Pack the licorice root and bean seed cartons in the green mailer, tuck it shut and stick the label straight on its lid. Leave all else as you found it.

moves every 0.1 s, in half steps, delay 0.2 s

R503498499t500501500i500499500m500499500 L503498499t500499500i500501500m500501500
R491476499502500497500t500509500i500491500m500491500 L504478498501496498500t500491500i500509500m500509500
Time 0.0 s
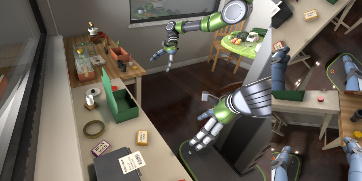C535 R537601469446580474446490583126t500425646i512574647m488574647e613523440 L553601339454588509544513589126t500575645i512426647m488426647e650523341

R473442495503500490500t500512500i500488500m500488500 L506446494503490495500t500488500i500512500m500512500
R458418477506502485500t500511499i500489499m500489499 L512424484505484491500t500489500i500511500m500511500
R455416450506502482500t500510499i500490499m500490499 L519420472506480490500t500489500i500511500m500511500
R461426421505502484500t500511500i500489500m500489500 L527430458506476485500t500489500i500511500m500511500
R470440401502500485500t500512500i500488500m500488500 L533444445506472485500t500489500i500511500m500511500
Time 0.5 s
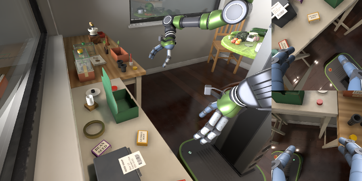C535 R531590466452585477446492584102t500440645i512559647m488559647e614523441 L554590336457590508537509592103t500561646i512441647m488441647e652523342

R481450391500500488500t500512500i500488500m500488500 L538458436507470483500t500497500i500502500m500502500
R489458384500500488500t500502500i500499500m500499500 L542474432509470485500t500486500i500511500m500511500
R499464383497500489500t500510500i500492500m500492500 L535486444507478488500t500499500i500501500m500501500
R505468382497500489500t500504500i500495500m500495500 L522494467504486493500t500486499i500512500m500512500
R514470383496500491500t500505500 Lt500503500i500499500m500499500
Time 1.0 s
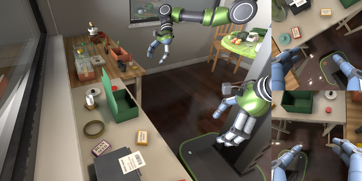C535 R526580443461590479445496584076t500453646i512546647m488546647e619523441 L562582324466594506518501598076t500546646i512453647m488453647e653523344

R518470383494500490500t500510499i500493500m500493500
R525472387494500490500t500520496i500485498m500485498 Lt500506500
R527472391494500490500t500498500i500501500m500501500
R527478416496500491500i500505500m500505500
R518486450
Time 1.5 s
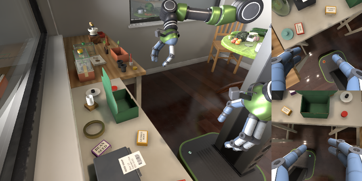C535 R530573418469592477446502584048t500469644i512534646m488534646e624522444 L563582322467594505516500599078t500548646i512453647m488453647e653523344

R508494482
Rt500499500
hold
hold
hold
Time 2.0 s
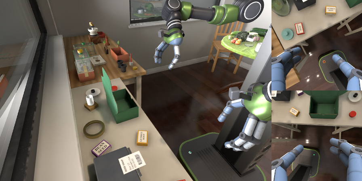C535 R532572412471593476446505584066t500458645i512541646m488541646e624522445 L563582322467594505516500599079t500548646i512453647m488453647e653523344

hold
L504498500
R503498502
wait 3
B501499500
B504494501
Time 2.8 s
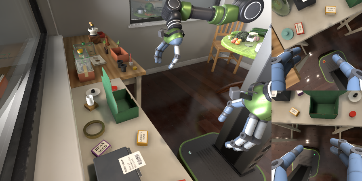C535 R532572412471593476446505584066t500458645i512541646m488541646e625522445 L563582322467594505516500599079t500548646i512453647m488453647e654523344

B510485502
B517475504
B524466506
B529459507
B533453507
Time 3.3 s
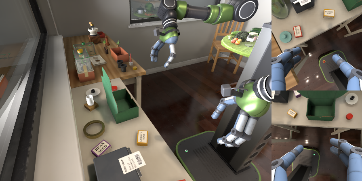C535 R523571417471593476445504583066t500458645i512541646m488541646e614522452 L555581327467594505514500599079t500548646i512453647m488453647e644523351

B536450508
B537448508
B536449508
B535451508
B532455508
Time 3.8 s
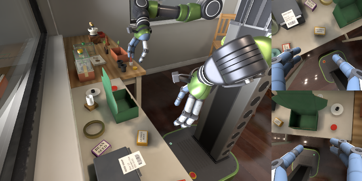C535 R493572433472593475442505582066t500458645i512541646m488541646e585522470 L528582344467594504512500599079t500548646i512453647m488453647e618523370

B528461507
B522468505
L506498497500500500500 B516476503
B510486502
hold
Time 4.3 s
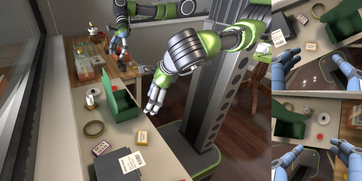C535 R472572444473593474440505580066t500458645i512541646m488541646e563522482 L509582356468595503509500600079t500548646i512453647m488453647e599523384

hold
hold
L503500499
hold
hold
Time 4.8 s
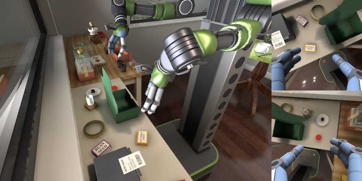C535 R472571443472593474440504580066t500458645i512541646m488541646e562522483 L509582356467594503509500600079t500548646i512453647m488453647e597523384

hold
hold
hold
hold
hold
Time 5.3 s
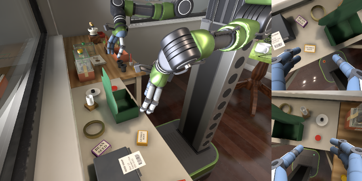C535 R471572444473593474440505580066t500458645i512541646m488541646e562522483 L508582356467595503509500600079t500548646i512453647m488453647e597523384

hold
L514520480
L528542461
L531566451
L524574456
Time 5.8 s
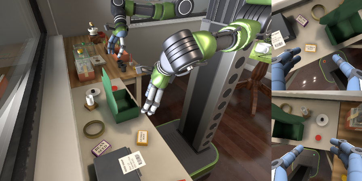C535 R471572444473593474440505580066t500458645i512541646m488541646e562522483 L510585353467595503509500600079t500548646i512453647m488453647e597523384

L509576468
L499568483
L494546494
L497522498
hold
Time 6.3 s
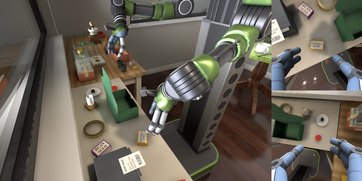C535 R471572444473593474440505580066t500458645i512541646m488541646e562522483 L512600347467594503509500600079t500548646i512453647m488453647e592523381

hold
hold
L491528504
L478558506
L471580506
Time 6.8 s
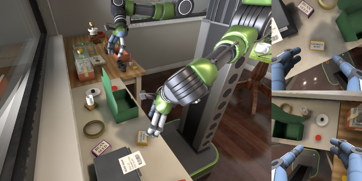C535 R471572444473593474440505580066t500458645i512541646m488541646e562522483 L512602347467594503509500600079t500548646i512453647m488453647e591523381

L472584504
L476572505
L484556504
L492532502
hold
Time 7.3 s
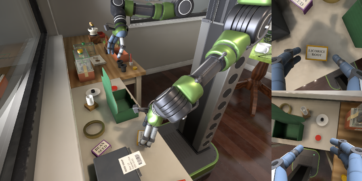C535 R471572444473593474440505580066t500458645i512541646m488541646e562522483 L506618348468595503509500600079t500548646i512453647m488453647e583523374

hold
hold
hold
L500502500t500496500i500504500m500504500
L499506502
Lt500496500i500504500m500504500
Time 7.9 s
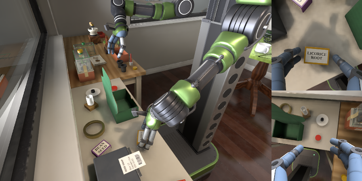C535 R471572444473593474440505580066t500458645i512541646m488541646e562522483 L505620348467594503509500600078t500548646i512453647m488453647e581523373

Lt500496500i500504500m500504500
Lt500496500i500504500m500504500
L502500501t500495500i500505500m500505500
Lt500495500i500505500m500505500
L502498501t500495500i500505500m500505500
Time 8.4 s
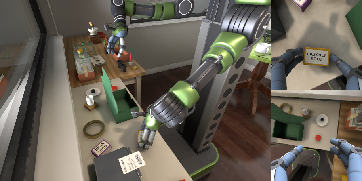C535 R471572444473593474440505580066t500458645i512541646m488541646e562522483 L505621348467594503509500600066t500542646i512459647m488459647e581522372

L504488500t500495500i500505500m500505500
L510472499t500500499i500500499m500501500
L520444498t500496499i500503499m500502499
L528420500t500493499i500505499m500504499
L530404504500496500500t500490499i500507499m500507499
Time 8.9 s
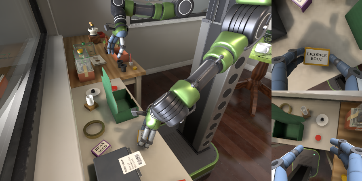C535 R471572444473593474440505580066t500458645i512541646m488541646e562522483 L506618348468595503509500600060t500539646i512462647m488462647e583523374

L525398513500490500500i500507499
L500410544500480500500i500508499m500508499
L473428577500472500500
L451450603500468500500
L439466615502470501500
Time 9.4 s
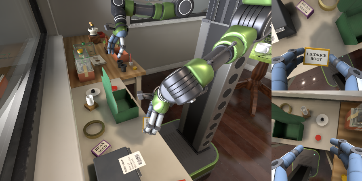C535 R471572444473593474440505580066t500458645i512541646m488541646e562522483 L509599351468595500502500600057t500537645i512463646m488463647e595523383

L431480620502472501500
L430488622502474501500
L429496621501472503500
L431504617501472503500
L438520605502468504500
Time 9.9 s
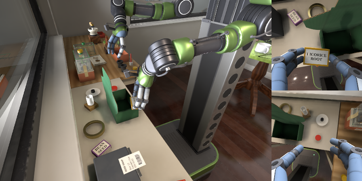C535 R471572444473593474440505580066t500458645i512541646m488541646e562522483 L496593375469595493480501598057t500537645i512463646m488463647e598523381

L449534586502468504500
L469530556502476501500
hold
L498506508
hold
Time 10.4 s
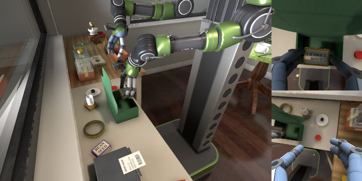C535 R471572444473593474440505580066t500458645i512541646m488541646e562522483 L484598394471595487460501592057t500537645i512463646m488463647e591523380

L501500498
hold
hold
hold
L500500500
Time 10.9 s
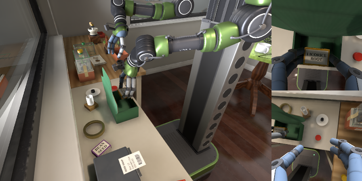C535 R471572444473593474440505580066t500458645i512541646m488541646e562522483 L484598394471595487459500591057t500537645i512463646m488463647e591523380

hold
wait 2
L498526499
L497552498
L495572497500502500500
L497574498
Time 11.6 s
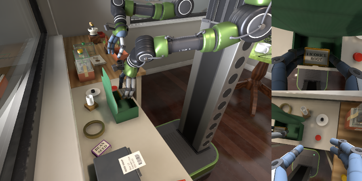C535 R471572444473593474440505580066t500458645i512541646m488541646e562522483 L483601394471595487459500591057t500537645i512463646m488463647e589523380

L497572498
L497566498
L498554499
L501538498
L503522499
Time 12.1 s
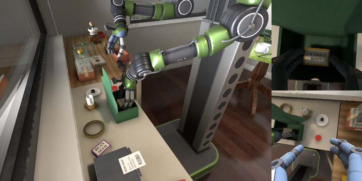C535 R471572444473593474440505580066t500458645i512541646m488541646e562522483 L482616393471595487460500592057t500537645i512463646m488463647e581523380

hold
hold
hold
hold
hold
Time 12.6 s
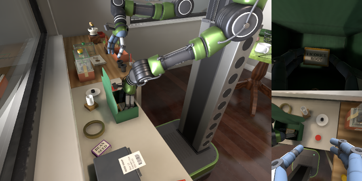C535 R471572444473593474440505580066t500458645i512541646m488541646e562522483 L482620393471595487460500592058t500538646i512462647m488462647e579523380

Lt500495500i500504500m500504500
Lt500499500i500501500m500500501
Lt500501500i500498500m500498500
Lt500503500i500497500m500497500
Lt500504500i500496500m500496500
Lt500507500i500494500m500493500
Li500496500m500493500
Lm500493500
Lt500501500i500499500
Lm500496500
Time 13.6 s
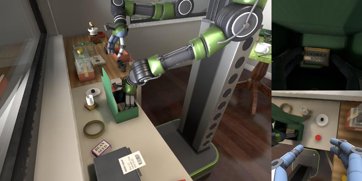C535 R471572444473593474440505580066t500458645i512541646m488541646e562522483 L482620393471595487460500592072t500545646i512456647m488456647e579523381

Lm500498500
hold
hold
L502472501t500495500i500505500m500508500
L503444502m500510500
L509412505t500495500i500505500m500505500
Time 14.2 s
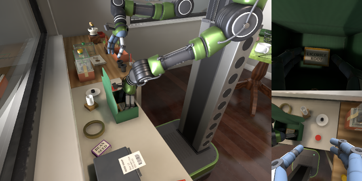C535 R471572444473593474440505580066t500458645i512541646m488541646e562522483 L482619393471595487460500592072t500545646i512457647m488454647e580523380

L516394500500498500500t500496500i500503500m500505500
L521388480500492500500t500496500i500503500m500502500
L527392454500484500500t500499500i500501500m500503500
L530402425500480500500i500501500m500501500
L533412405500480500500
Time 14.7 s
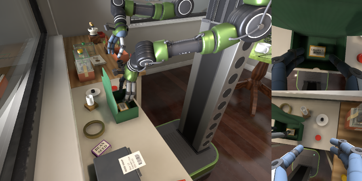C535 R471572444473593474440505580066t500458645i512541646m488541646e562522483 L485598391471595486457500590059t500538646i512462647m488462647e592523380

L530420395500480500500
L528426389497482501500
L520434384497480501500
L507446379498478499500
L481470379498478499500
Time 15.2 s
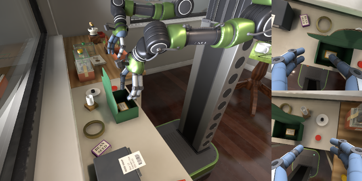C535 R471572444473593474440505580066t500458645i512541646m488541646e562522483 L491581368473595482444500583059t500539646i512462647m488462647e600523382

L454496385498476499500
L432530402498478499500
L417552416500480500500
L411570434499482502500
L412580448499482502500
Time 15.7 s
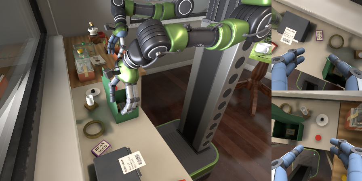C535 R471572444473593474440505580066t500458645i512541646m488541646e562522483 L481582345477595478431500573059t500539646i512462647m488462647e586523378

L426584463497482501500
L444578474497484501500
L467554485
L485526494499494502500
L497508501
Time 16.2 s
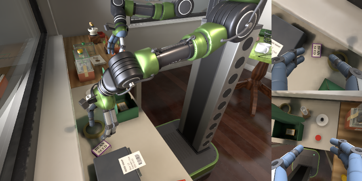C535 R471572444473593474440505580066t500458645i512541646m488541646e562522483 L466598336480595475423501564059t500539646i512462647m488462647e567520370

hold
hold
hold
hold
hold
L501498503
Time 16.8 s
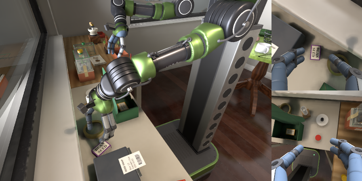C535 R471572444473593474440505580066t500458645i512541646m488541646e562522483 L465600336479594474422500563059t500539646i512462647m488462647e567520370

hold
hold
hold
L503530499
L505562499
L505586499
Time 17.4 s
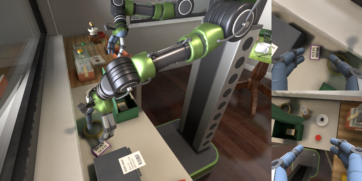C535 R471572444473593474440505580066t500458645i512541646m488541646e562522483 L465600337479594474422500563059t500539646i512462647m488462647e566520370

L504588500
L503574499
L503558499500502500500
L504534500
hold
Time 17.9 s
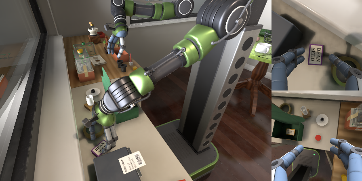C535 R471572444473593474440505580066t500458645i512541646m488541646e562522483 L465617336479594474422500563059t500539646i512462647m488462647e557516366

hold
hold
L502498501
hold
L500500500t500495500i500505500m500505500
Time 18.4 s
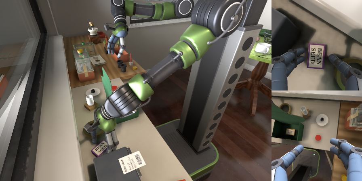C535 R471572444473593474440505580066t500458645i512541646m488541646e562522483 L466620336479594475423500564059t500539646i512462647m488462647e555515365

L502504501
L502504501t500495500i500505500m500505500
L502502501t500495500i500505500m500505500
Lt500495500i500505500m500505500
Lt500495500i500505500m500505500
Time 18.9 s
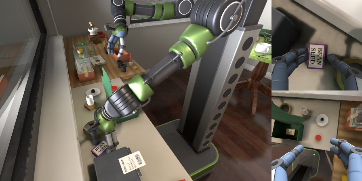C535 R471572444473593474440505580066t500458645i512541646m488541646e562522483 L466621336479594475423500564050t500534646i512467647m488467647e554515365

L502500501t500494500i500505500m500505500
Lt500494500i500505500m500506500
L502494501t500500499i500501500
L502482501t500498499i500502499m500502499
L500460500t500494498i500505499m500503499
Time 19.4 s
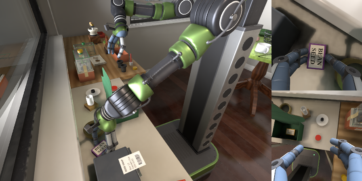C535 R471572444473593474440505580066t500458645i512541646m488541646e562522483 L466621336479594474423500564039t500528646i512472647m488471647e554515365

L500432500t500489498i500506499m500504499
L504412500t500492498i500505499m500504499
L510398499500502500500i500506499
L532400498500508500500t500493498i500507498m500506498
L565412497500516500500t500492498i500508498
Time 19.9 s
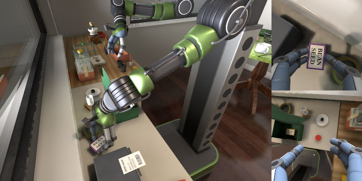C535 R471572444473593474440505580066t500458645i512541646m488541646e562522483 L465609336479594475423500564038t500526645i512472647m488472647e564519369

L597428501500522500500t500491498m500507499
L616440513500522500500
L619450535500522500500i500508498m500507499
L612456559500520500500
L592466584500520500500
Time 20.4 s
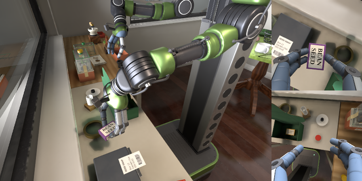C535 R471572444473593474440505580066t500458645i512541646m488541646e562522483 L482592337476594478432500573037t500526645i512472647m488472647e585523377

L568476605500520500500
L541486619501518498500
L515498628501518498500
L491508629500516500500
L473518628500516500500
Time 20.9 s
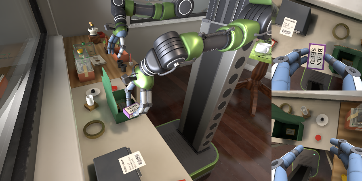C535 R471572444473593474440505580066t500458645i512541646m488541646e562522483 L497586357473594481443500582037t500526645i512472647m488472647e603522384

L460526623502516501500
L449536618502516501500
L447544606502516501500
L450550589502516501500
L462544561502514501500
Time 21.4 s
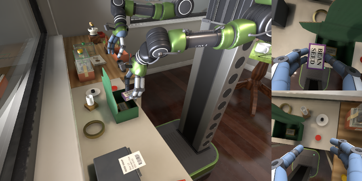C535 R471572444473593474440505580066t500458645i512541646m488541646e562522483 L490591384471594484453501588037t500526645i512472647m488472647e598523380

L478528533502510501500
hold
Lt500494499i500506499m500505499
hold
hold
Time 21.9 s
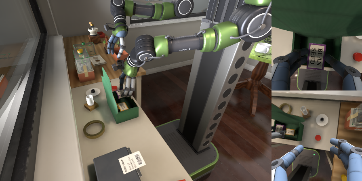C535 R471572444473593474440505580066t500458645i512541646m488541646e562522483 L484598394470594487460500592037t500526645i512472647m488472647e591523380

hold
hold
L498528499
L498556496
L496576495
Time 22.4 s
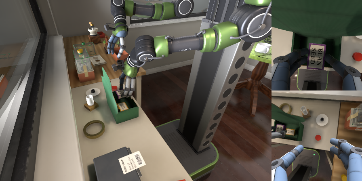C535 R471572444473593474440505580066t500458645i512541646m488541646e562522483 L484599394470594487460500592038t500527645i512472647m488472647e590523380

L494576494
L495562497t500492498i500507498
L500546500t500491498i500508498m500506498
L502524501t500492498i500507498
Lt500494499i500506499m500505499
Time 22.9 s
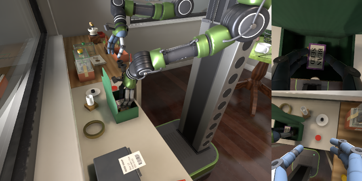C535 R471572444473593474440505580066t500458645i512541646m488541646e562522483 L482614393470595487460500592037t500527645i512473647m488472647e583523380

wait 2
Lm500504499
hold
Lt500497499i500503499m500502499
Lt500501500i500501500m500501500
Lt500502500i500498500m500499500
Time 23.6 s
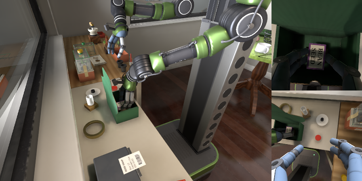C535 R471572444473593474440505580066t500458645i512541646m488541646e562522483 L482615393470594487460500592038t500527646i512472647m488472646e583523380

Lt500502500i500497500m500497500
Lt500503500i500496500m500496500
Lt500507500i500494500m500494500
Lt500506500i500496500m500496500
hold
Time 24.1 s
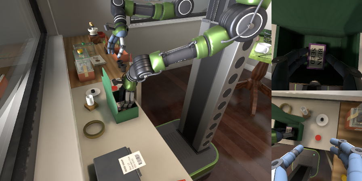C535 R471572444473593474440505580066t500458645i512541646m488541646e562522483 L482615393470594487460500592047t500532646i512468647m488468646e583523380

Lt500501500
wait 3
R486498473501490503500t500508500i500491500m500491500 L504474500t500495500i500505500m500508500
R470496445501482503500t500512500i500488500m500488500 L506446501m500510500
R457494423502474504500t500512500i500488500m500488500 L512414500500504500500t500495500i500505500m500505500
R456496418502472504500t500501500i500499500m500499500 L519398495500510500500t500494500i500505500m500504500
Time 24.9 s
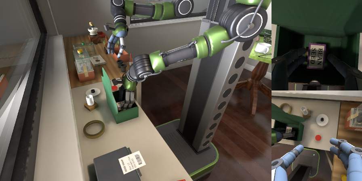C535 R470572442473593474438504578057t500462645i512537646m488537646e558523483 L482613393470594487460500592048t500533646i512468647m488469646e585523380

R457498416502470504500t500509498i500494499m500494499 L526390471499520502500t500497500i500502500m500499500
R460502418501470505500t500504500i500497500m500497500 L531392444498528503500t500496499i500503499m500503500
R463506420501468505500t500504500i500496500m500496500 L528398421498534503500t500498500i500503500m500502500
R468512425501468505500t500503500i500498500m500498500 L519408409498538503500t500496499i500503500
R477522433502468504500t500515496i500489498m500489498 L502426410498542503500t500493498i500505499m500504499
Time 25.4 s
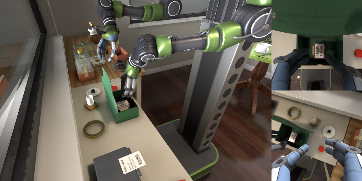C535 R460572424476592470423501564037t500473645i512527646m488527646e540523479 L487592388467594490472500596036t500527645i512473646m488475646e595523380

R486528445501470503500t500503500i500498500m500498500 L484446414498546503500t500500501i500501500m500500501
R494522464501478503500t500509497i500492498m500492498 L466460420497546505500t500502501m500499500
R499512483t500492502i500504501m500504501 L454468424497548505500
Rt500493502 L455480434497546505500
L462490447498544503500i500499500
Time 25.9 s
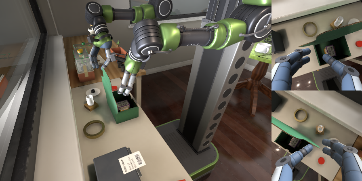C535 R456576412480592467411498546020t500483643i512520645m488520645e530522474 L484578370463593500503501600032t500525646i512476646m488476646e585523378

Ri500502501m500502501 L477498468499530502500
L490498485
hold
L500498500498502499500
L502498501
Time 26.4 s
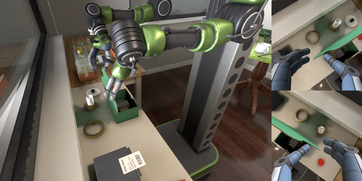C535 R456577411480592466411497545033t500475645i512525647m488525647e530522474 L478577361462592509527502596033t500525646i512475647m488475646e574522373

hold
hold
R505518491501496498500 L498520511500502500500
R510538483504492498500 L496540519499506497500
R513552478504490498500 L496552526499508497500
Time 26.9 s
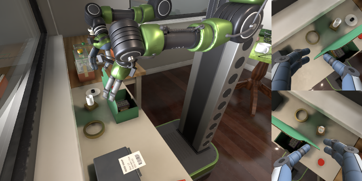C535 R456577411480592466411497545033t500475645i512525647m488525647e530521474 L478577361462592508528503596033t500525646i512475647m488475646e574521373

R516552477503492499500 L494552526499508497500
R514548480 L496548523499504497500
R514542485501500498500 L497542521
R512528491500508493500 L502526515506492494500
R509512496499518486500 L504512509510482492500
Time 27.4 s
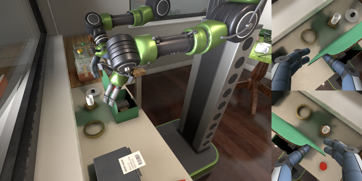C535 R458588407483593467409498541033t500475645i512525647m488525647e527521471 L476587366465593510532502595033t500525646i512475647m488475646e571521373

R508500502499528483500 L507500504515470490500
R507496504497536482500 L508496502515464490500
R509496505496540484500 L510496503517460491500
R510496503496542484500 L510496503516458493500
R510494503496542484500 L509496505516458493500
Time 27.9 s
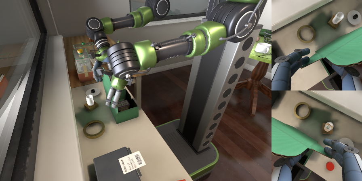C535 R460590406488594469417508556033t500475645i512525647m488525647e528521472 L477590368469594512515493599033t500525646i512475647m488475646e572521373

R511494502496542484500 L509496508514458492500
R512496500496542484500 L508496510515458490500m500501501
R513498498496540484500 L507496511515460490500
R512498495496538484500m500498499 L505498512514462492500
R513498494498538485500m500497499 L502498513514462492500m500503500
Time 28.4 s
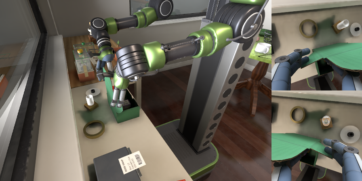C535 R462589407490595470440518578034t500475646i512525647m488526647e533522475 L479589369471595513483482597034t500525646i512475647m488473647e577522375

R513500489498536485500 L500500516514464492500m500504499
R513502489495534485500m500496499 L501502517516466493500t500501500m500505499
R514502488490534485500m500495499 L500502519516466496500
R514500488488532486500 L500500519519466500500m500505499
R515498486485532486500 L499498521520466502500
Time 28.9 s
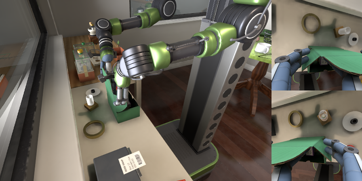C535 R464590405493595470466526590034t500475645i512525647m488526646e538523477 L479589372474595516457474586034t500525646i512475647m488474647e581523377

R516496484483532485500 L500498523521468503500
R517496482481534484500m500497500 L499496525523466504500m500503499
R520496482481534482500 L501496526526466504500
R517496487483530485500 L501496522522470502500
R511496497488522488500 L504496509516480500500
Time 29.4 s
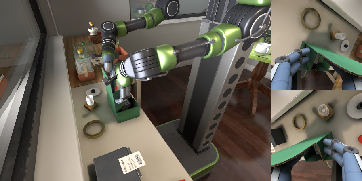C535 R467589401496592460492539592033t500475645i512525647m488524646e543523479 L478589377468592523437461568033t500526645i512475647m488476647e587523379

R493496531496510495500m500499500 L518494473507490500500i500501500m500501500
R478486564503500499500 L533486440498500499500
R478450564510492503500 L535450441491508495500
R491408543514486504500m500501500 L526410464487516490500m500499500
R495382516519482504500m500502500 L508382486484518488500m500498500
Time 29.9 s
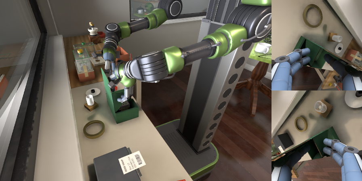C535 R467587406497590456504544590032t500475645i512525647m488523647e546523481 L481587373465590527431456557033t500526645i512475647m488477646e590523380

R488380500522482502500 L493380491485518486500
R473414495518496492500 L477414484494502483500
R457454493513514482500 L468454472505486480500
R451484497510526476500 L464484467512474477500
R453494498507528476500 L467494466512472479500
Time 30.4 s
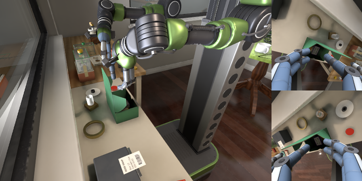C535 R463566409500595468496532595033t500475645i512525647m488524647e540523478 L481566368476595522432468566033t500526645i512475647m488476646e584523377

R470496499505520484500 L478496478508480486500
L492496490504490493500
hold
R503498502
hold
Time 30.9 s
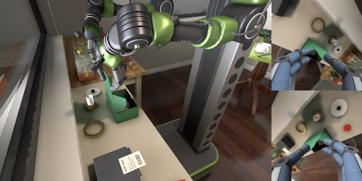C535 R456565408508595471514527595033t500475645i512525647m488524647e533522475 L476565363484595525420473553033t500526645i512475647m488476646e578522374

hold
L500500500
hold
R502500501
R502500501
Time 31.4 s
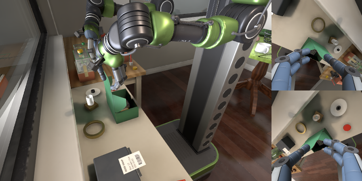C535 R456565409508595471515527595033t500475645i512525647m488524647e533522475 L476565363484595525420473553033t500526645i512475647m488476646e578522374

hold
hold
hold
R507540500 L504542505
R513582498 L507584511502502501500
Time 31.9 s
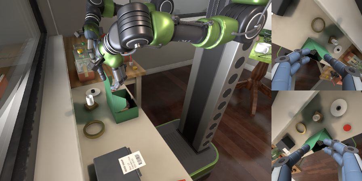C535 R456566409508595471514527595033t500475645i512525647m488524647e533522475 L476565363484595525420473553033t500526645i512475647m488476646e578522374

R519614500498500499500 L511616516
R520616498497500501500 L509616519502502501500
R524584484 L503582530502500501500
R527544467 L494544541
R524516463 L488516544
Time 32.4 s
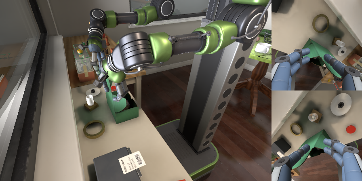C535 R458584408508595470514528595033t500475645i512525647m488524647e534522476 L477584366484595527421472554033t500526645i512475647m488476646e578522375

R524506468 L491506539499500502500
R527506486497500501500 L507506532496500507500
R532508500495500501500 L522508525490500513500
R537512512492500502500 L534512520487500518500
R537514515492500502500 L537514520486500520500
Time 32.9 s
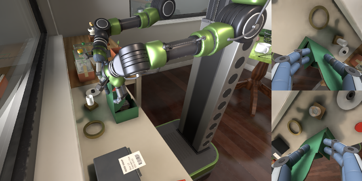C535 R463588402508595470514529595033t500475645i512525647m488525647e537523476 L476588374482595525421471554034t500526645i512475647m488475646e581523377

R537518515494502503500m500499500 L538518518486500520500
R535520516494502503500 L535520519486500520500m500501501
R533524515494500503500 L533524515486500520500
R529526515492500502500 L530526516485500521500t500499500m500502500
R527528514492500502500 L529528515485500521500
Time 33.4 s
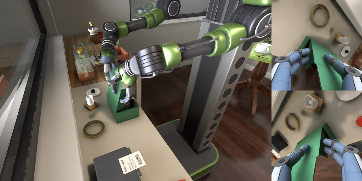C535 R471592405506593465514534593033t500475645i512525647m488525647e544523480 L483592377469594515426466558034t500526646i512475647m488475647e595523381

R525528513494502503500m500498500 L527530514483500520500
R523530512494502503500 L523530512483502520500
R522530510494500503500 L522530510483502520500
R517530510495500501500 L518530508483502520500
R514530511495500501500 L515532506483502518500
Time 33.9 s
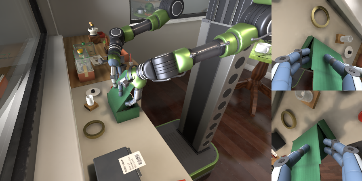C535 R476598407504592460514539591033t500474645i512525647m488525647e548523482 L488598380455589505432462562033t500526646i512475647m488475647e604522383

R508522507 L510522503487500513500
L503510502494500506500
R493488496503500499500 L492488498507500492500m500502499
R485468491506500497500m500498499 L483468493519500479500t500499500
R476454486509500496500 L473454486525498470500
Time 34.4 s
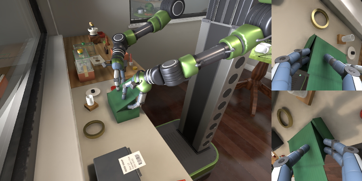C535 R478603409503590457513542590034t500474646i512525647m488525647e549523482 L490602380446584498436461566034t500526646i512475647m488475647e606522383

R470452487511500497500 L473454479526496469500
R469464501 L482466471519498476500m500502500
R469476517 L494478464508500486500t500501500
R465474519 L493474456491510495500
R461468512500498500500 L488464453478522498500
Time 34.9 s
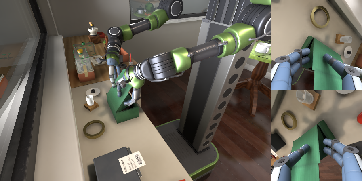C535 R472595407505593463514536592033t500474646i512525647m488524646e545523481 L485595377463592512428464559032t500525646i512475647m488476646e598523382

R457478493502492508500m500501501 L487458462469530501500m500499500
R459500478504486516500 L494462475467534501500
R464518467507482523500 L498466492467534501500
R466522464508480526500 L499464502467534501500m500499500
R466522464508478526500 L501462510467534501500
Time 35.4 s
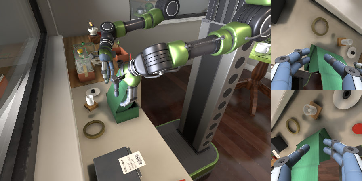C535 R463592407502593464507535593033t500474646i512525647m488524647e539523477 L483588369465593502440476576033t500526646i512475647m488476646e594523381

R468524465506478525500 L504460514467534501500
R468524465506478525500 L505460519468534500500
R468524467507480523500 L506458522468534500500
R477516477504486516500 L506458525468534500500
L508458526468534502500
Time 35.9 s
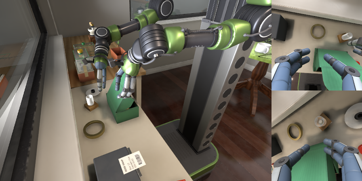C535 R455597399490594469486529595033t500474646i512525647m488525647e530521472 L483580371463592488462497592033t500526646i512475647m488476646e595523381

L510460527468534502500
L513462529468534502500
L514462531467534501500
L514466531467534501500
L516470532468534500500
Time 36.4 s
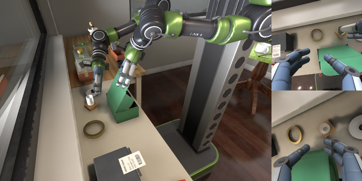C535 R453599397486594470480527594033t500474646i512525647m488525647e528521470 L485571376457587476486520597033t500526646i512475647m488476646e598523380

L516472532468532500500
L518476536467534501500
L519480539467534501500
L519484542467534501500
L518488543468534500500
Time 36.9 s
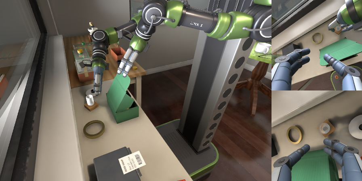C535 R453599397486594470480527594033t500474646i512525647m488525647e528521470 L488565383449580467510543590033t500526646i512475647m488476646e600523379

L517494545469534501500
L516500547468534502500
L514504548468534502500
L513508549467534501500
L509510547467534501500
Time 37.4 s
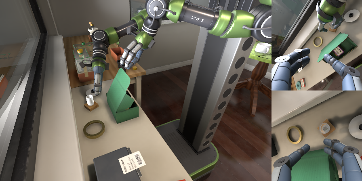C535 R453599397486594470480527594033t500474646i512525647m488525647e528521470 L491563392439570463530563571033t500526646i512475647m488476646e602523376

L507514546467534501500
L503518541468534500500
L502520536469532501500
L502514524478522501500
hold
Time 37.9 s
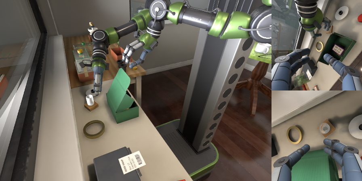C535 R453599397486594470480527594033t500474646i512525647m488525647e528521470 L492566402430561463545578544033t500526646i512475647m488476646e600523375

hold
hold
hold
hold
R507512500t500504500i500495500m500495500 L483522497488512500500t500496500i500504500m500504500
R512526500t500505500m500494500 L468542495479520499500t500495500i500505500
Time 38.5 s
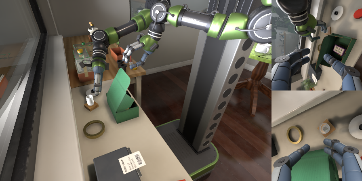C535 R453599397486594470480527594033t500474646i512525647m488525647e528521470 L492567404427558464547581535033t500526646i512475647m488476646e599523375

R513536501t500505500i500494500m500494500 L464550490481520500500t500495500i500505500m500505500
R513538501t500505500i500494500m500494500 L472542493t500495500i500505500m500505500
R513532501t500505500i500494500m500494500 L482532492t500495500i500505500m500505500
R512524503t500505500i500494500m500494500 L490522494499500502500t500495500i500505500m500505500
R511518504t500505500i500494500m500494500 L495516497496500511500t500495500i500505500m500505500
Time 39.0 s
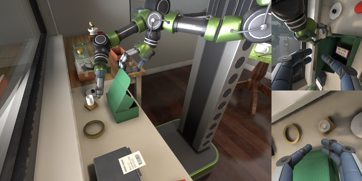C535 R455605397486594470480527594019t500481646i512518647m488517647e527521470 L486575403423554466550584522021t500519646i512482647m488482646e596523377

R511514504t500505500i500494500m500494500 L500512500490500522500t500495500i500505500m500505500
R511510504t500505500i500494500m500494500 L503510502485500533500t500495500i500505500m500505500
R511506504t500505500i500494500m500494500 L504508500483500541500t500495500i500505500m500505500
R510504503t500505500i500494499m500495499 L504508500482500543500t500495500i500505500m500505500
R510502503t500505500 L506510501481500544500t500499500i500505500m500505500
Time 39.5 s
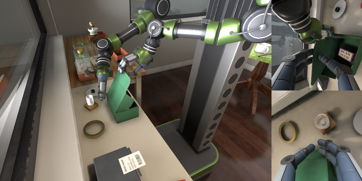C535 R457609398486594470480527594003t500489646i512509647m488508647e527521470 L484578402417541463538591516006t500512646i512489647m488489647e597523376

Rt500503499i500497499m500496499 L513518505481500544500t500496498i500504498m500504498
Rt500509496i500492497m500492497 L520526509481502544500t500488494i500510495m500510495
Rt500515491i500487494m500487494 L523534512482502543500t500481490i500515492m500516492
Rt500516491i500487494m500487494 L523536512482502543500t500481490i500516492m500517492
Rt500509496i500493497m500493497 L519536511484500539500i500517492m500517492
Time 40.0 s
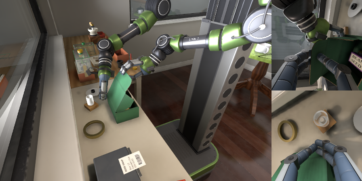C535 R458609398486594470480527594000t500495645i512503646m488502646e528521470 L486581403409507459506600502000t500508644i512491647m488491647e596523376

Rt500502500i500498499m500498499 L514536508486500536500t500484492
Rt500499500i500501500m500501500 L509532505489500526500t500485492
L503530502492502518500
L500526500
Rt500501500 L498524499
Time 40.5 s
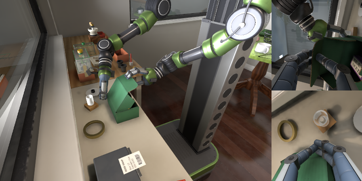C535 R458609398486594470480527594000t500494644i512503646m488502646e528521470 L490588404411479461481598491000t500506643i512492646m488492646e586523385

L495520497502500497500
Ri500499500 L493518496504498493500
L490516497506498485500
L490512497507498483500
L492508498506500485500
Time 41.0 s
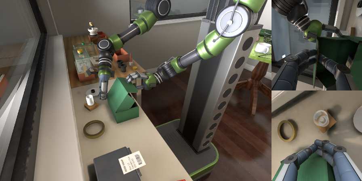C535 R458609398486594470480527594000t500494645i512503646m488502646e528521470 L489593404410478461480598491000t500507644i512493645m488493645e583523388

Lt500482491i500514494m500513495
hold
L497502498
Rm500499500
hold
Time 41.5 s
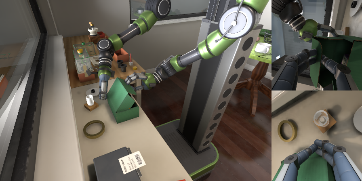C535 R458609398486594470480527594000t500494645i512503646m488503646e528521470 L489595404409485461486599494000t500508645i512493645m488493645e584523386

L500504500504498489500t500490495i500507497m500507497
L508508502510498476500t500500499i500501500m500501500
R504496500 L511512504517498464500t500501500i500499500m500499500
R504490500 L511512504519500456500t500502499i500498500m500497500
R506484501 L510508503520500454500t500502499i500497500m500497500
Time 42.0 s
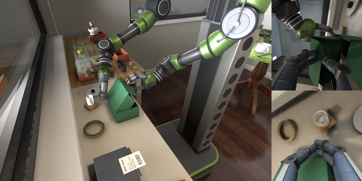C535 R458609398486594470480527594000t500494645i512503646m488502646e528521470 L490596404409496460496600498003t500511646i512491646m488491646e588523383

R511478504 L506504501521500452500t500507499i500494500m500494500
R515474506 L502502501521500452500t500513499i500487500m500486500
R520472509 L500500500521500452500t500514499i500486500m500485500
R523470512 L501498503521500452500t500507500i500488500m500492500
R528470512 L502500504523500453500t500501500i500493500m500499500
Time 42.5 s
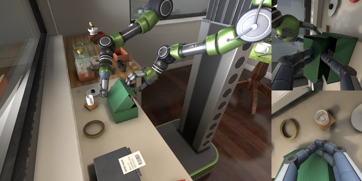C535 R460605399486594470480527594000t500494645i512503646m488502646e532522473 L491598405413532462530595512031t500525645i512476646m488477646e594523377

R528474512 L502502504522500455500
R526478511 L502504504522500455500t500498500i500503500m500503500
R523486509 L501506503517500464500i500505500
R519494507 L499508502512500477500i500505501
R513498505 L499510502i500504501
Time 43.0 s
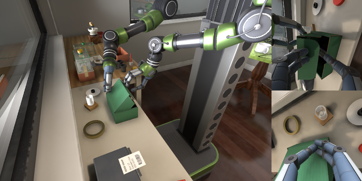C535 R465600401486594470480527594000t500494645i512503646m488502646e539523477 L492600405429563468557578525033t500525645i512474646m488476646e593523379

L499506502
Lm500499500
Li500498501
hold
Li500497501m500499501
L500500500500502500500
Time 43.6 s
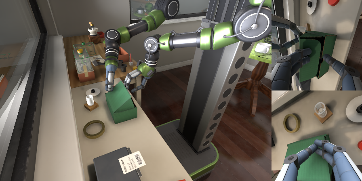C535 R467600402486594470480527594000t500494645i512503646m488502646e541523478 L492601405432567470561574527030t500525645i512478646m488477646e592523379

L498504499500504500500i500496501
L498508496500506500500
Li500496501
hold
Li500496501m500498500
hold
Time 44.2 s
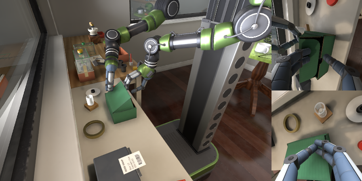C535 R466600402486594470480527594000t500494645i512503646m488502646e541523478 L491602405431567472562575525031t500525645i512477647m488476647e592523379

hold
L499502497500502500500m500499501
L498504496500504500500i500496501
L498506496
hold
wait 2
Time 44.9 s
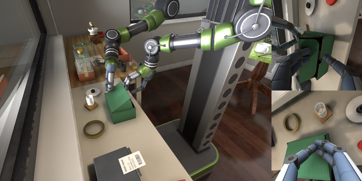C535 R466600402486594470480527594000t500494645i512503646m488502646e541523478 L491603404431567473562575524032t500525645i512476647m488476647e592523379

R505504503500508500500 L503506499500502500500
R508510507500512500500 L505514499500504500500
R510514506500512500500 L509522501m500500499
R513516505 L512526503
R511516504 L516518505
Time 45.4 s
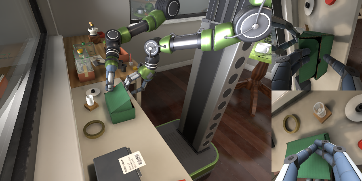C535 R467600402485594470484527595000t500494645i512503646m488501646e542523478 L492605404430566474562575523032t500525645i512476647m488476647e592523379

R510516503 L519508507
R510516503 L529494510
R510518503 L538484511499500502500
R508518502m500501500 L537470501495500513500i500500499
R508518502 L523454481488498528500i500502499
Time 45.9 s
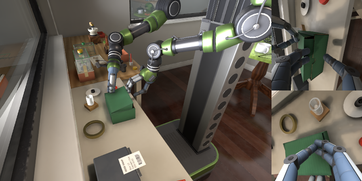C535 R468604403484594471486528595000t500494645i512503646m488501646e543523479 L496607406430567474562575523033t500525645i512474647m488476646e594523378

R506516501 L499446446484498535500
Rt500501499 L481444414486498536500i500502500
R503486499 L471454392485498533500
R501462498 L470466378487498530500
R496444495503494499500 L479484371489498526500
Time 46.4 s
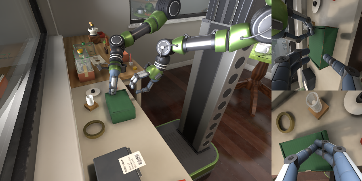C535 R469606404484594470486528595000t500494644i512503646m488501645e543523479 L497597396419549468546587517032t500525645i512475647m488476646e605522373

R492440493505486496500 L491496367490498522500
R487448490505478491500 L505510366491496520500
R483454490507472488500 L517518366492496518500
R479458488508468486500 L527526367494498515500
R481462489508468486500 L539532372495498513500
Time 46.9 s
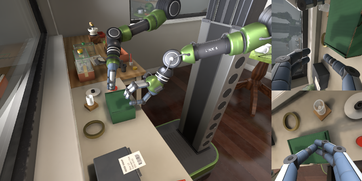C535 R468596402489595472479526594000t500494644i512503646m488502646e540523477 L493595368412532464530595511032t500525645i512476647m488476646e613521378

R486472492 L548534380496498511500
R495486497503488495500 L554534385496498511500
R500494500m500499500 L559530393497496510500
L563528398497496510500
Rt500502500 L560526403496498507500
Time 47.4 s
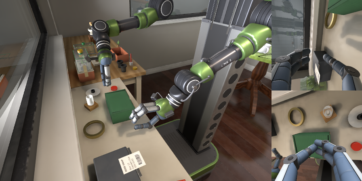C535 R465590400501597475465524591000t500494644i512503646m488502646e531522472 L501601342410523463522597508032t500525645i512476647m488476646e611521390

L551522407496498507500
L537516422497498505500
L523510453
hold
L505500496
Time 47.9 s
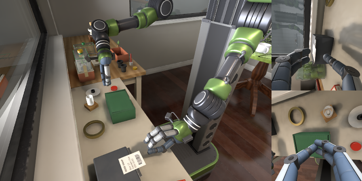C535 R465590400501597475465524590000t500494645i512503646m488503646e531522472 L512606323410518461516598507032t500525645i512476647m488476646e601522392

hold
hold
hold
hold
L482500494t500496500i500505500m500504500
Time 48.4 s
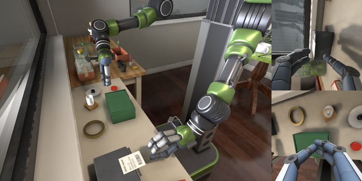C535 R465590400501597475465524590000t500494645i512503646m488503646e531522472 L512607321410518461516598507032t500525645i512476647m488476646e600522392

L466498487
L459498483t500496500i500505500m500504500
L463498485t500496500i500505500m500504500
L467500485t500496500m500504500
L470498487t500501500i500501500m500499500
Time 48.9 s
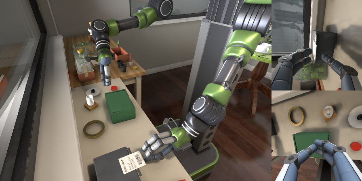C535 R465590400501597475465524590000t500494645i512503646m488503646e531522472 L506607319410518461516598507022t500520645i512482647m488480646e597523387

L479498492t500495498i500505498m500503499
Lt500499500i500501500m500502500
Lt500496499i500504499m500503499
Lt500491497i500508498m500507498
Lt500486494i500511495m500511496
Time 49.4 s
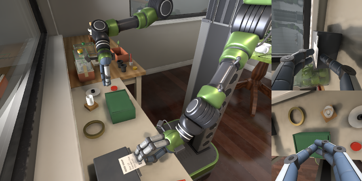C535 R465590400501597475465524590000t500494645i512503646m488503646e531522472 L502607317410518461516598507015t500516644i512486646m488484646e595523384

Lt500502501i500498501m500499501
Lt500509504i500492503m500495503
Lt500511505i500490503
R503498502 Lt500508503i500495501
hold
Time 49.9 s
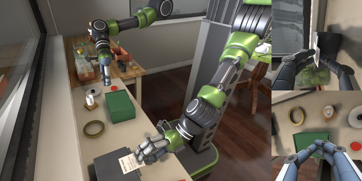C535 R465590400501597475465524590000t500494645i512503646m488503646e531522472 L502607317410518461516598507014t500516645i512486646m488485646e595523385

Lt500500501
Lt500498500
Lt500498499
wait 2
Lt500495500i500505500m500505500
hold
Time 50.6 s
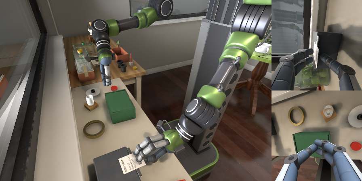C535 R465590400501597475465524590000t500494645i512503646m488503646e531522472 L502607317410518461516598507016t500517645i512484647m488484647e595523384

Lt500495500i500505500m500506500
Lt500495500i500505500m500506500
Lt500495500i500505500m500506500
Lt500495500i500505500m500505500
L506498501t500495500i500505500
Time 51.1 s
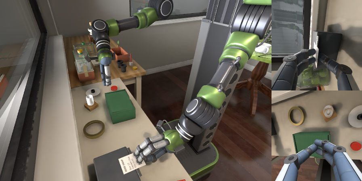C535 R465590400501597475465524590000t500494645i512503646m488503646e531522472 L502607317410518461516598507001t500510646i512491647m488492647e595523384

L515496506t500496498i500503499m500504498
L528492512t500492495i500505496m500509495
L541488517t500489493i500508495m500512494
L551484523
L551478523501500503500t500494497i500506498m500507497
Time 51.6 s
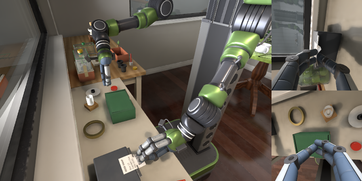C535 R465590400501597475465524590000t500494645i512503646m488503646e531522472 L505606318410518461517598507000t500506644i512494646m488495646e598523388

L534468525t500494498m500506498
L502454524502500504500
L466444533504500505500
L437442548505502503500
L429452572506502501500
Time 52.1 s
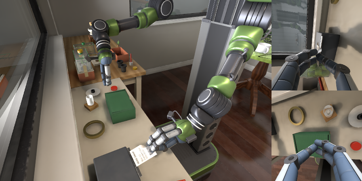C535 R465590400501597475465524590000t500494645i512503646m488503646e531522472 L510598323409517461515599508000t500506644i512494646m488495646e605521395

L441462595506502497500
L462476615507504492500t500493497i500507497m500506497
L481484626506504490500t500492496m500507496
L493488630504504489500t500491496i500509496m500508496
L495490630504504489500t500490495m500509496
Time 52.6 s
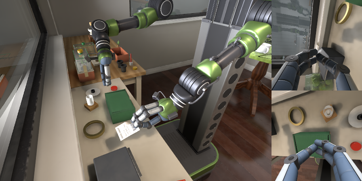C535 R465590400501597475465524590000t500494645i512503646m488503646e531522472 L498591344409522464519597513000t500506644i512494646m488496646e615519390

L492490628503504488500
L485490628503504488500
L476488627502502485500
L469488628503502483500
L465492619504504481500
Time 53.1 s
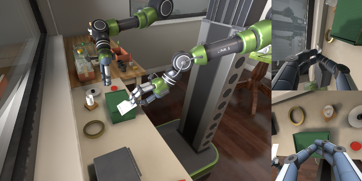C535 R465590400501597475465524590000t500494645i512503646m488503646e531522472 L495590371411532467529595514000t500506644i512494646m488496646e618519376

L463498606504506477500
L470502578503504479500
L482502545
L495502520501502494500t500494498i500507497m500505498
hold
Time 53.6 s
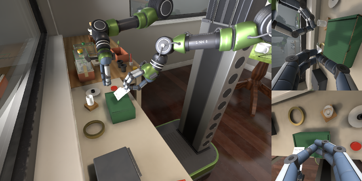C535 R465590400501597475465524590000t500494645i512503646m488503646e531522472 L489589391416544469542590515000t500506644i512494646m488496646e604522374

hold
hold
hold
hold
L495500501501498498500t500497499i500503499m500503499
L488502500502498497500t500501500i500501500m500501500
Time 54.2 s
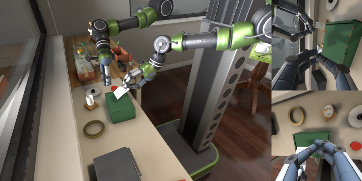C535 R465590400501597475465524590000t500494645i512503646m488503646e531522472 L489590392416545470543589515000t500506645i512494646m488495646e604522374

L483504501503498495500t500502500i500498500m500498500
L482504503502498492500t500503500i500497500m500497500
L481504505502498492500t500504500i500496500m500496500
L484506504502498492500t500507500i500494500m500492500
L484504504503496495500t500507500
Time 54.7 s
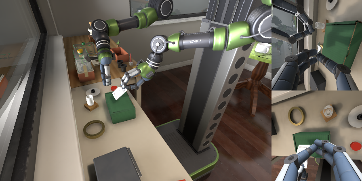C535 R465590400501597475465524590000t500494645i512503646m488503646e531522472 L485590393418549470546587517000t500509645i512491646m488493647e599523376

L484504504503496495500t500507500
hold
Lt500503501
L500500500m500499500
Lt500500501i500499500
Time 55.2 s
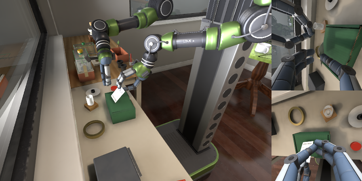C535 R465590400501597475465524590000t500494645i512503646m488503646e531522472 L482592393421553469549585520015t500518645i512486646m488486647e595523378

hold
Lt500498500
R501502498498500499500 L500500500500506500500
R503510495494500499500 L497502498500516500500t500498500
R503516490490500497500 L495508497500524500500
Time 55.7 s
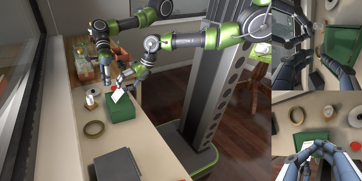C535 R465590400501597475465524590000t500494645i512503646m488503646e531522472 L482592393421553469549585520015t500518646i512485646m488486647e595523378

R507522488490500497500 L496512495500524500500
R507522488489500496500 L499518497500520500500
R507522488489500496500 L508522502t500499499
R505522487488500497500 L513526505
R505522487489500498500 L519530507
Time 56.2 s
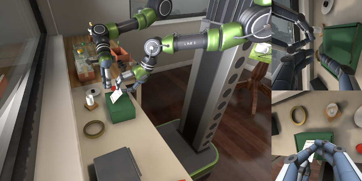C535 R466594398504595469465531589000t500494645i512503646m488503646e530521472 L481594393417553481551585512014t500516646i512485646m488486647e597523378

R507522488490500497500 L517528507
R507522488489500496500 L515526506
R506518490490500497500 L510518503
hold
Lt500501501
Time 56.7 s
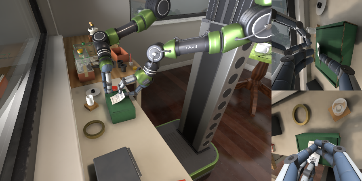C535 R467599395506592461466539586000t500494645i512503646m488503646e527521470 L484600394417553482551585512013t500515645i512485646m488486647e597523378

hold
hold
hold
hold
R508514486
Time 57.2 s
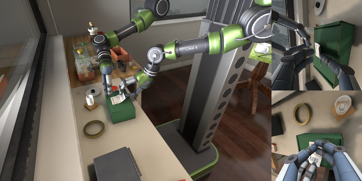C535 R467600394507591459466540585000t500494645i512503646m488503646e526520470 L484601394417553482552585512014t500516646i512485646m488486647e597523378

R513528475
R514534476
R511530486
R507524492 Lt500499499
R504520498 L502500501499500497500
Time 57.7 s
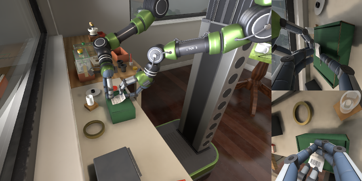C535 R469604391507591459466540585000t500494645i512503646m488503646e524520468 L484601394417553482552585512014t500516646i512485646m488486647e597523378

R502514501 L502504501502500489500
R503510502 L500510500504500477500
Rt500502499 L497512501509500466500
Rt500502499m500502501 L496512500510500459500
L494508499510500455500
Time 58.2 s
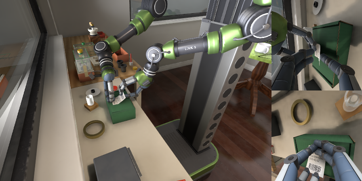C535 R469607390507591459466541585000t500493645i512501645m488500644e522519466 L484602394422560483558580513013t500516645i512485646m488486647e593523379

Rt500502499 L496506500510500455500t500501501
Rm500503501 L499502502508500458500
Rt500502499 L507500504508500467500
Rt500501499 L515498506
Rm500503502 L527494509501500494500
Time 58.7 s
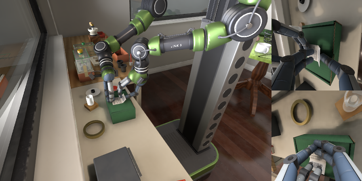C535 R469607390507591459466541585000t500493645i512501645m488500644e523519467 L484605394444582488580557518014t500516646i512485646m488486647e581523382

L539488513497500512500
Rm500504502 L547484514495500525500
L540486512494500522500
L525488505t500500499
Rt500509496i500495497m500499500 L508494502
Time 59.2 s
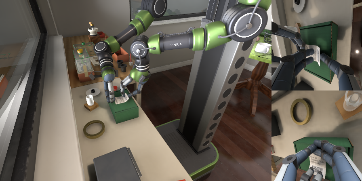C535 R469607390507591459466541585000t500492644i512502646m488498643e523519467 L489603396442580487578560517014t500516646i512485646m488485647e590523380

Rt500516492i500489494m500493497
Rt500519490i500487493m500491496
hold
Rm500491495
R503494502
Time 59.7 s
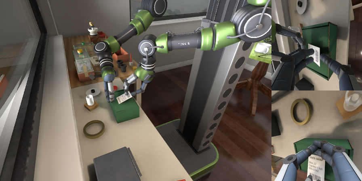C535 R469607390507591459466541585000t500495643i512499644m488498643e522519466 L491602397439578486576563517014t500516645i512485646m488485647e592523380

R502476504t500518491m500490495 L501498503501498503500
R509466501499498502500 L496500502
R519468500498494503500 L493502500500496504500
R530482501498492508500 L490506497499496502500
R530492504497494510500 L489510496
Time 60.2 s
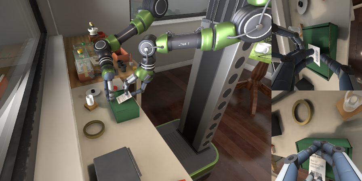C535 R470604390507591459466541585000t500496643i512500644m488499644e526520468 L490602397438577486575563518014t500516645i512485646m488485647e591523380

R525498505498496508500 L489508496501500498500
R514500504 L495506497501500498500
R506500501499500502500
Rt500511495i500492497m500493497
Rt500504498i500498499m500498500
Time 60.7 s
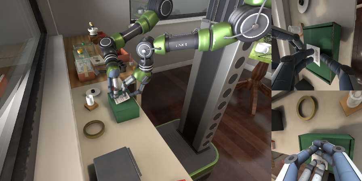C535 R474602391504591458461540583000t500496643i512500645m488500644e531521471 L488604396439577485575563519014t500516645i512485646m488485647e589523380

Rt500498501i500502501m500503502
Rt500499500i500502500m500503501
L502498501t500500501
R503506502i500501500
R505516503
R506524501 Lt500499500
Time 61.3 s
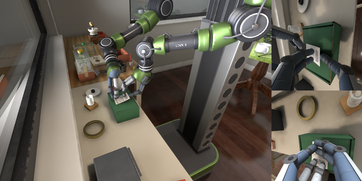C535 R474603391504591458461540583000t500494644i512503645m488502645e531521471 L488604396439578485575563519014t500516646i512485646m488485647e589523380

R504524500
R503522499 L500500500499500497500
R502520501 L500500500501500494500
R503520502t500500499 L500502500504500486500t500500499
L498504499505500475500
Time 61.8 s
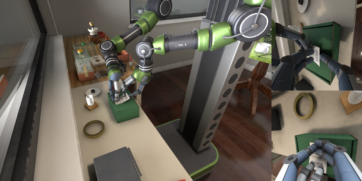C535 R475607391504590458461540583000t500494644i512503645m488500643e529521470 L488604396440578485576562519013t500516646i512485646m488485647e588523381

Ri500501501m500505503 L497504498509500466500
Rt500508497i500496499m500500501 L496504500509500461500
Rt500516492i500491496m500495498 L500502500508500467500
Rt500519490i500489494m500492496 L508500502505500480500
Rt500516493i500492496m500493498 L514498504
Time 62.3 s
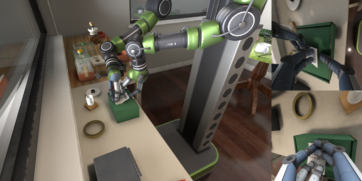C535 R474607391504590457461541583000t500493644i512499644m488498642e528521470 L488605396458590490588543521013t500516645i512485646m488485647e577522383

R504512500t500511496i500496498m500496500 L518496506
Rt500507498i500499499m500499501 L515496506
Rt500504500i500501501m500502502
hold
hold
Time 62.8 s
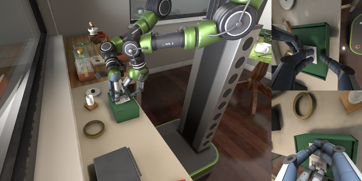C535 R475607391504590457461541583000t500494644i512500645m488497643e528521469 L491605397462592491589539522013t500516645i512485646m488485647e577522383

hold
hold
Rt500505498i500499499m500502501
Rt500506498i500498499m500501501 L501500498
Rt500507498i500497499
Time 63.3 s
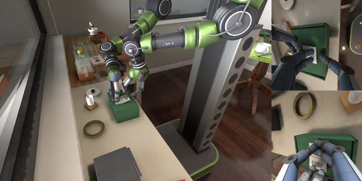C535 R475607391504590457461541583000t500494644i512500645m488497644e528521469 L491605397462592491589539522013t500516645i512485646m488485647e577522383

Rt500508497m500499500
Ri500496498
Rt500509496
Rt500510496i500495497m500498499
Rt500511495i500494497m500497499
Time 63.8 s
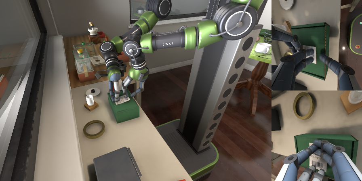C535 R475607391504590457461541582000t500494644i512500645m488498644e528521469 L491605397462592491589539522013t500516645i512485646m488485647e577522383

L502498497499500502500t500497500i500503500m500504500
R503508502506500497500t500512494i500493497m500496498 L506494485495494513500t500496500i500504500m500505500
R502502501510502492500t500513494m500495498 L513492470489486526500t500496500i500504500m500505500
R500496500513502489500i500492496 L521490461487480534500t500496500i500504500m500505500
R502490501512500488500t500514493m500494497 L522490459487478539500t500496500i500504500m500505500
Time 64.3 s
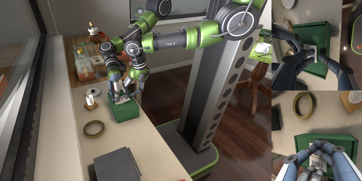C535 R475607391506591459462540583000t500494644i512500645m488498644e528521469 L491604395457589487586545524006t500512645i512489646m488490647e582523382

R502490508505500491500t500514493i500491495m500492496 L522494459486478540500t500496500i500504500m500505500
R505492515497500494500t500512494i500492496m500493497 L522500459483478541500t500496500i500505500
R507496520491500495500t500513493m500493496 L522510459483476541500t500499500i500501500
R507500520489500496500t500514493i500491495m500492496 L521518461485478537500t500496498i500504498m500505498
R504508516490500497500t500514492m500491495 L515530474491484527500t500491496i500507497m500508496
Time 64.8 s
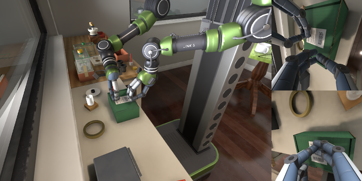C535 R475606393512591461465541584000t500496644i512500645m488499644e527520469 L495603385437571468564570530000t500507645i512494646m488495647e598523378

R504516509493498496500t500515492i500490494 L508534486t500488494i500509496m500510495
R508514491t500515491i500489494m500490495 L503528495497498505500t500492497i500506498m500507497
R514508473498500499500t500510495i500493497m500494497 Lt500501501i500500501m500502500
R523506465i500495498m500495498 Lt500504502
R528506465t500516491i500489495m500489495 Lm500502499
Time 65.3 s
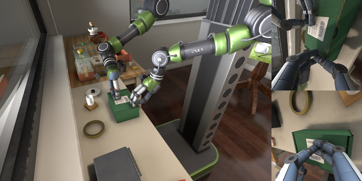C535 R476607393514589456466546582000t500496643i512499644m488499644e525520469 L497607382431561461553579531000t500499642i512495646m488496647e601523377

R536508482t500517490i500489494m500489494 L499512497500500500500
R542508499 Lt500506503
R545508515t500516491
R537508524
R519506535 Lt500507503m500503499
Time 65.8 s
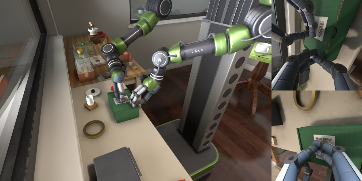C535 R483608390513589456466546582000t500496643i512499644m488498644e530521470 L497607382432562461553579531000t500498641i512494647m488494647e601523377

R502506540
R483506536
R473504526
R463504508 Li500502499
R458502496 L500508496
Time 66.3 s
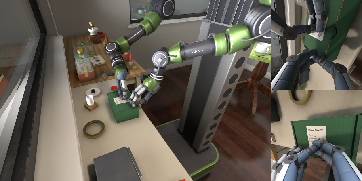C535 R483608397514589456466546582000t500496643i512499644m488498644e533522473 L497607382431561461553579531000t500498641i512494647m488494647e600523377

R466488491 L500498496m500502499
R481472496 L502482497t500507503
R491446511 L510454494
R499432525 L519432495t500504501
R504444525 L520442498
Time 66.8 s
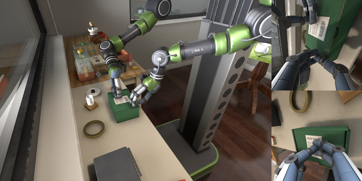C535 R477604396514589456466546582000t500497643i512499644m488498644e530522472 L497605381432562461554579531000t500502643i512495646m488496646e602523377

R504468516 L513466501
L504488500
hold
Rt500514493i500491496m500492496
Rt500507496i500496498m500497498
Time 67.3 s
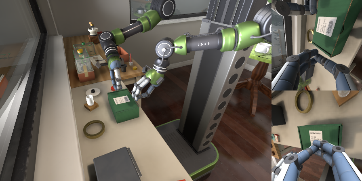C535 R477597400514589456466545582000t500497643i512499644m488498644e534522475 L499597381431562461553579531000t500503642i512495646m488496646e607522375

Rt500501500i500501501m500502501
Rt500498501i500503501m500504502
R504500500t500498500 L505500503
R504500500i500502500
R503500499 L503500502i500501499
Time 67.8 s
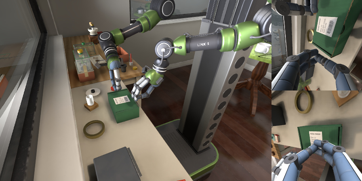C535 R477597400514589457466545582000t500495644i512502646m488501645e534522475 L499597381431561461553579531000t500503642i512495646m488496646e607522375

hold
Ri500502501m500503501
Rt500499500
Li500501500
R506482513501500503500t500497501i500504501m500504501 L509488496500502500500t500505501i500498500m500497500
R511452532501500510500t500487502i500514502m500514502 L523470485499506502500t500515503i500489502m500487502
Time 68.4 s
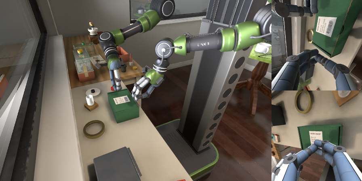C535 R477597399514589457466545582000t500494644i512502645m488503646e534522475 L499597381432562461553579531000t500503642i512496646m488496646e607522375

R523424551502502515500t500478502i500520501m500520501 L536452475499508502500t500525502i500478501m500479501
R538410562502502515500t500478500i500524500m500524500 L546444469498510503500t500524501i500477500m500476500
R552408566502502515500t500486500 L553442466498512503500
R560410568504500514500 L554446464498512503500t500507500m500491500
R564412565504500514500 L551450465498514503500t500502500i500497500
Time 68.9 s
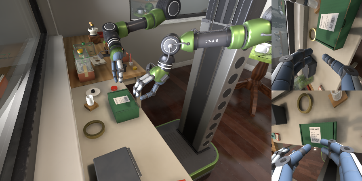C535 R481584408506590458463542583036t500471645i512524647m488525647e550523483 L505590377429561464554579527037t500529645i512475647m488475647e618519374

R565412566502502513500i500501500m500501500 L547454467498512503500
R566414565502502513500 L538464476498510503500t500499501
R569414564503502511500t500501500i500499500m500499500 L522478487
R565420559503500511500 Lm500501499
R559428553503500511500
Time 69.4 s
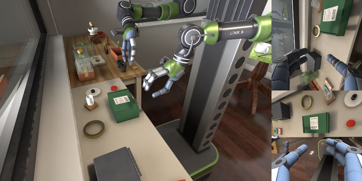C535 R494565422496591459460536584046t500468645i512531647m488531647e572519490 L515580370425559470555581522045t500532645i512470647m488469647e632514377

R546446541
R525468524
hold
hold
R500500500
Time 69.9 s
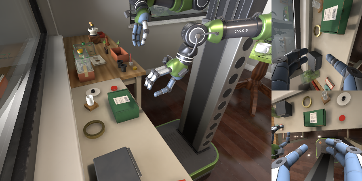C535 R504553431491591461458532585044t500469645i512530647m488530647e584515492 L515579370424558470554581521044t500531646i512470647m488470646e632514377

L500500500
hold
hold
R500502500 L501500498
L499500497
hold
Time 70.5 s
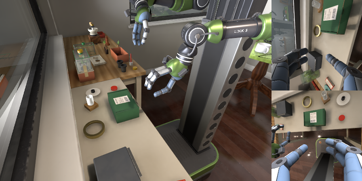C535 R504553431491591461458532585044t500469645i512530647m488530647e584515492 L515579370424558470554581521044t500531646i512470647m488470646e632514377

hold
hold
hold
hold
hold
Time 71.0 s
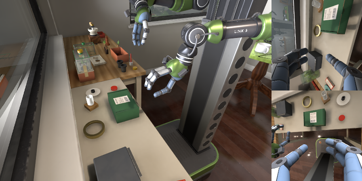C535 R504553431491591461458532585044t500469645i512530647m488530647e584515492 L515579370425558470554581521044t500531646i512470647m488470646e632514378

hold
hold
hold
hold
hold
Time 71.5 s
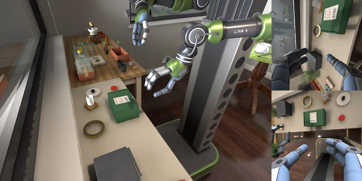C535 R504553431491591461458532585044t500469645i512530647m488530647e584515492 L515579370424558470554581521044t500531646i512470647m488470646e632514378

done
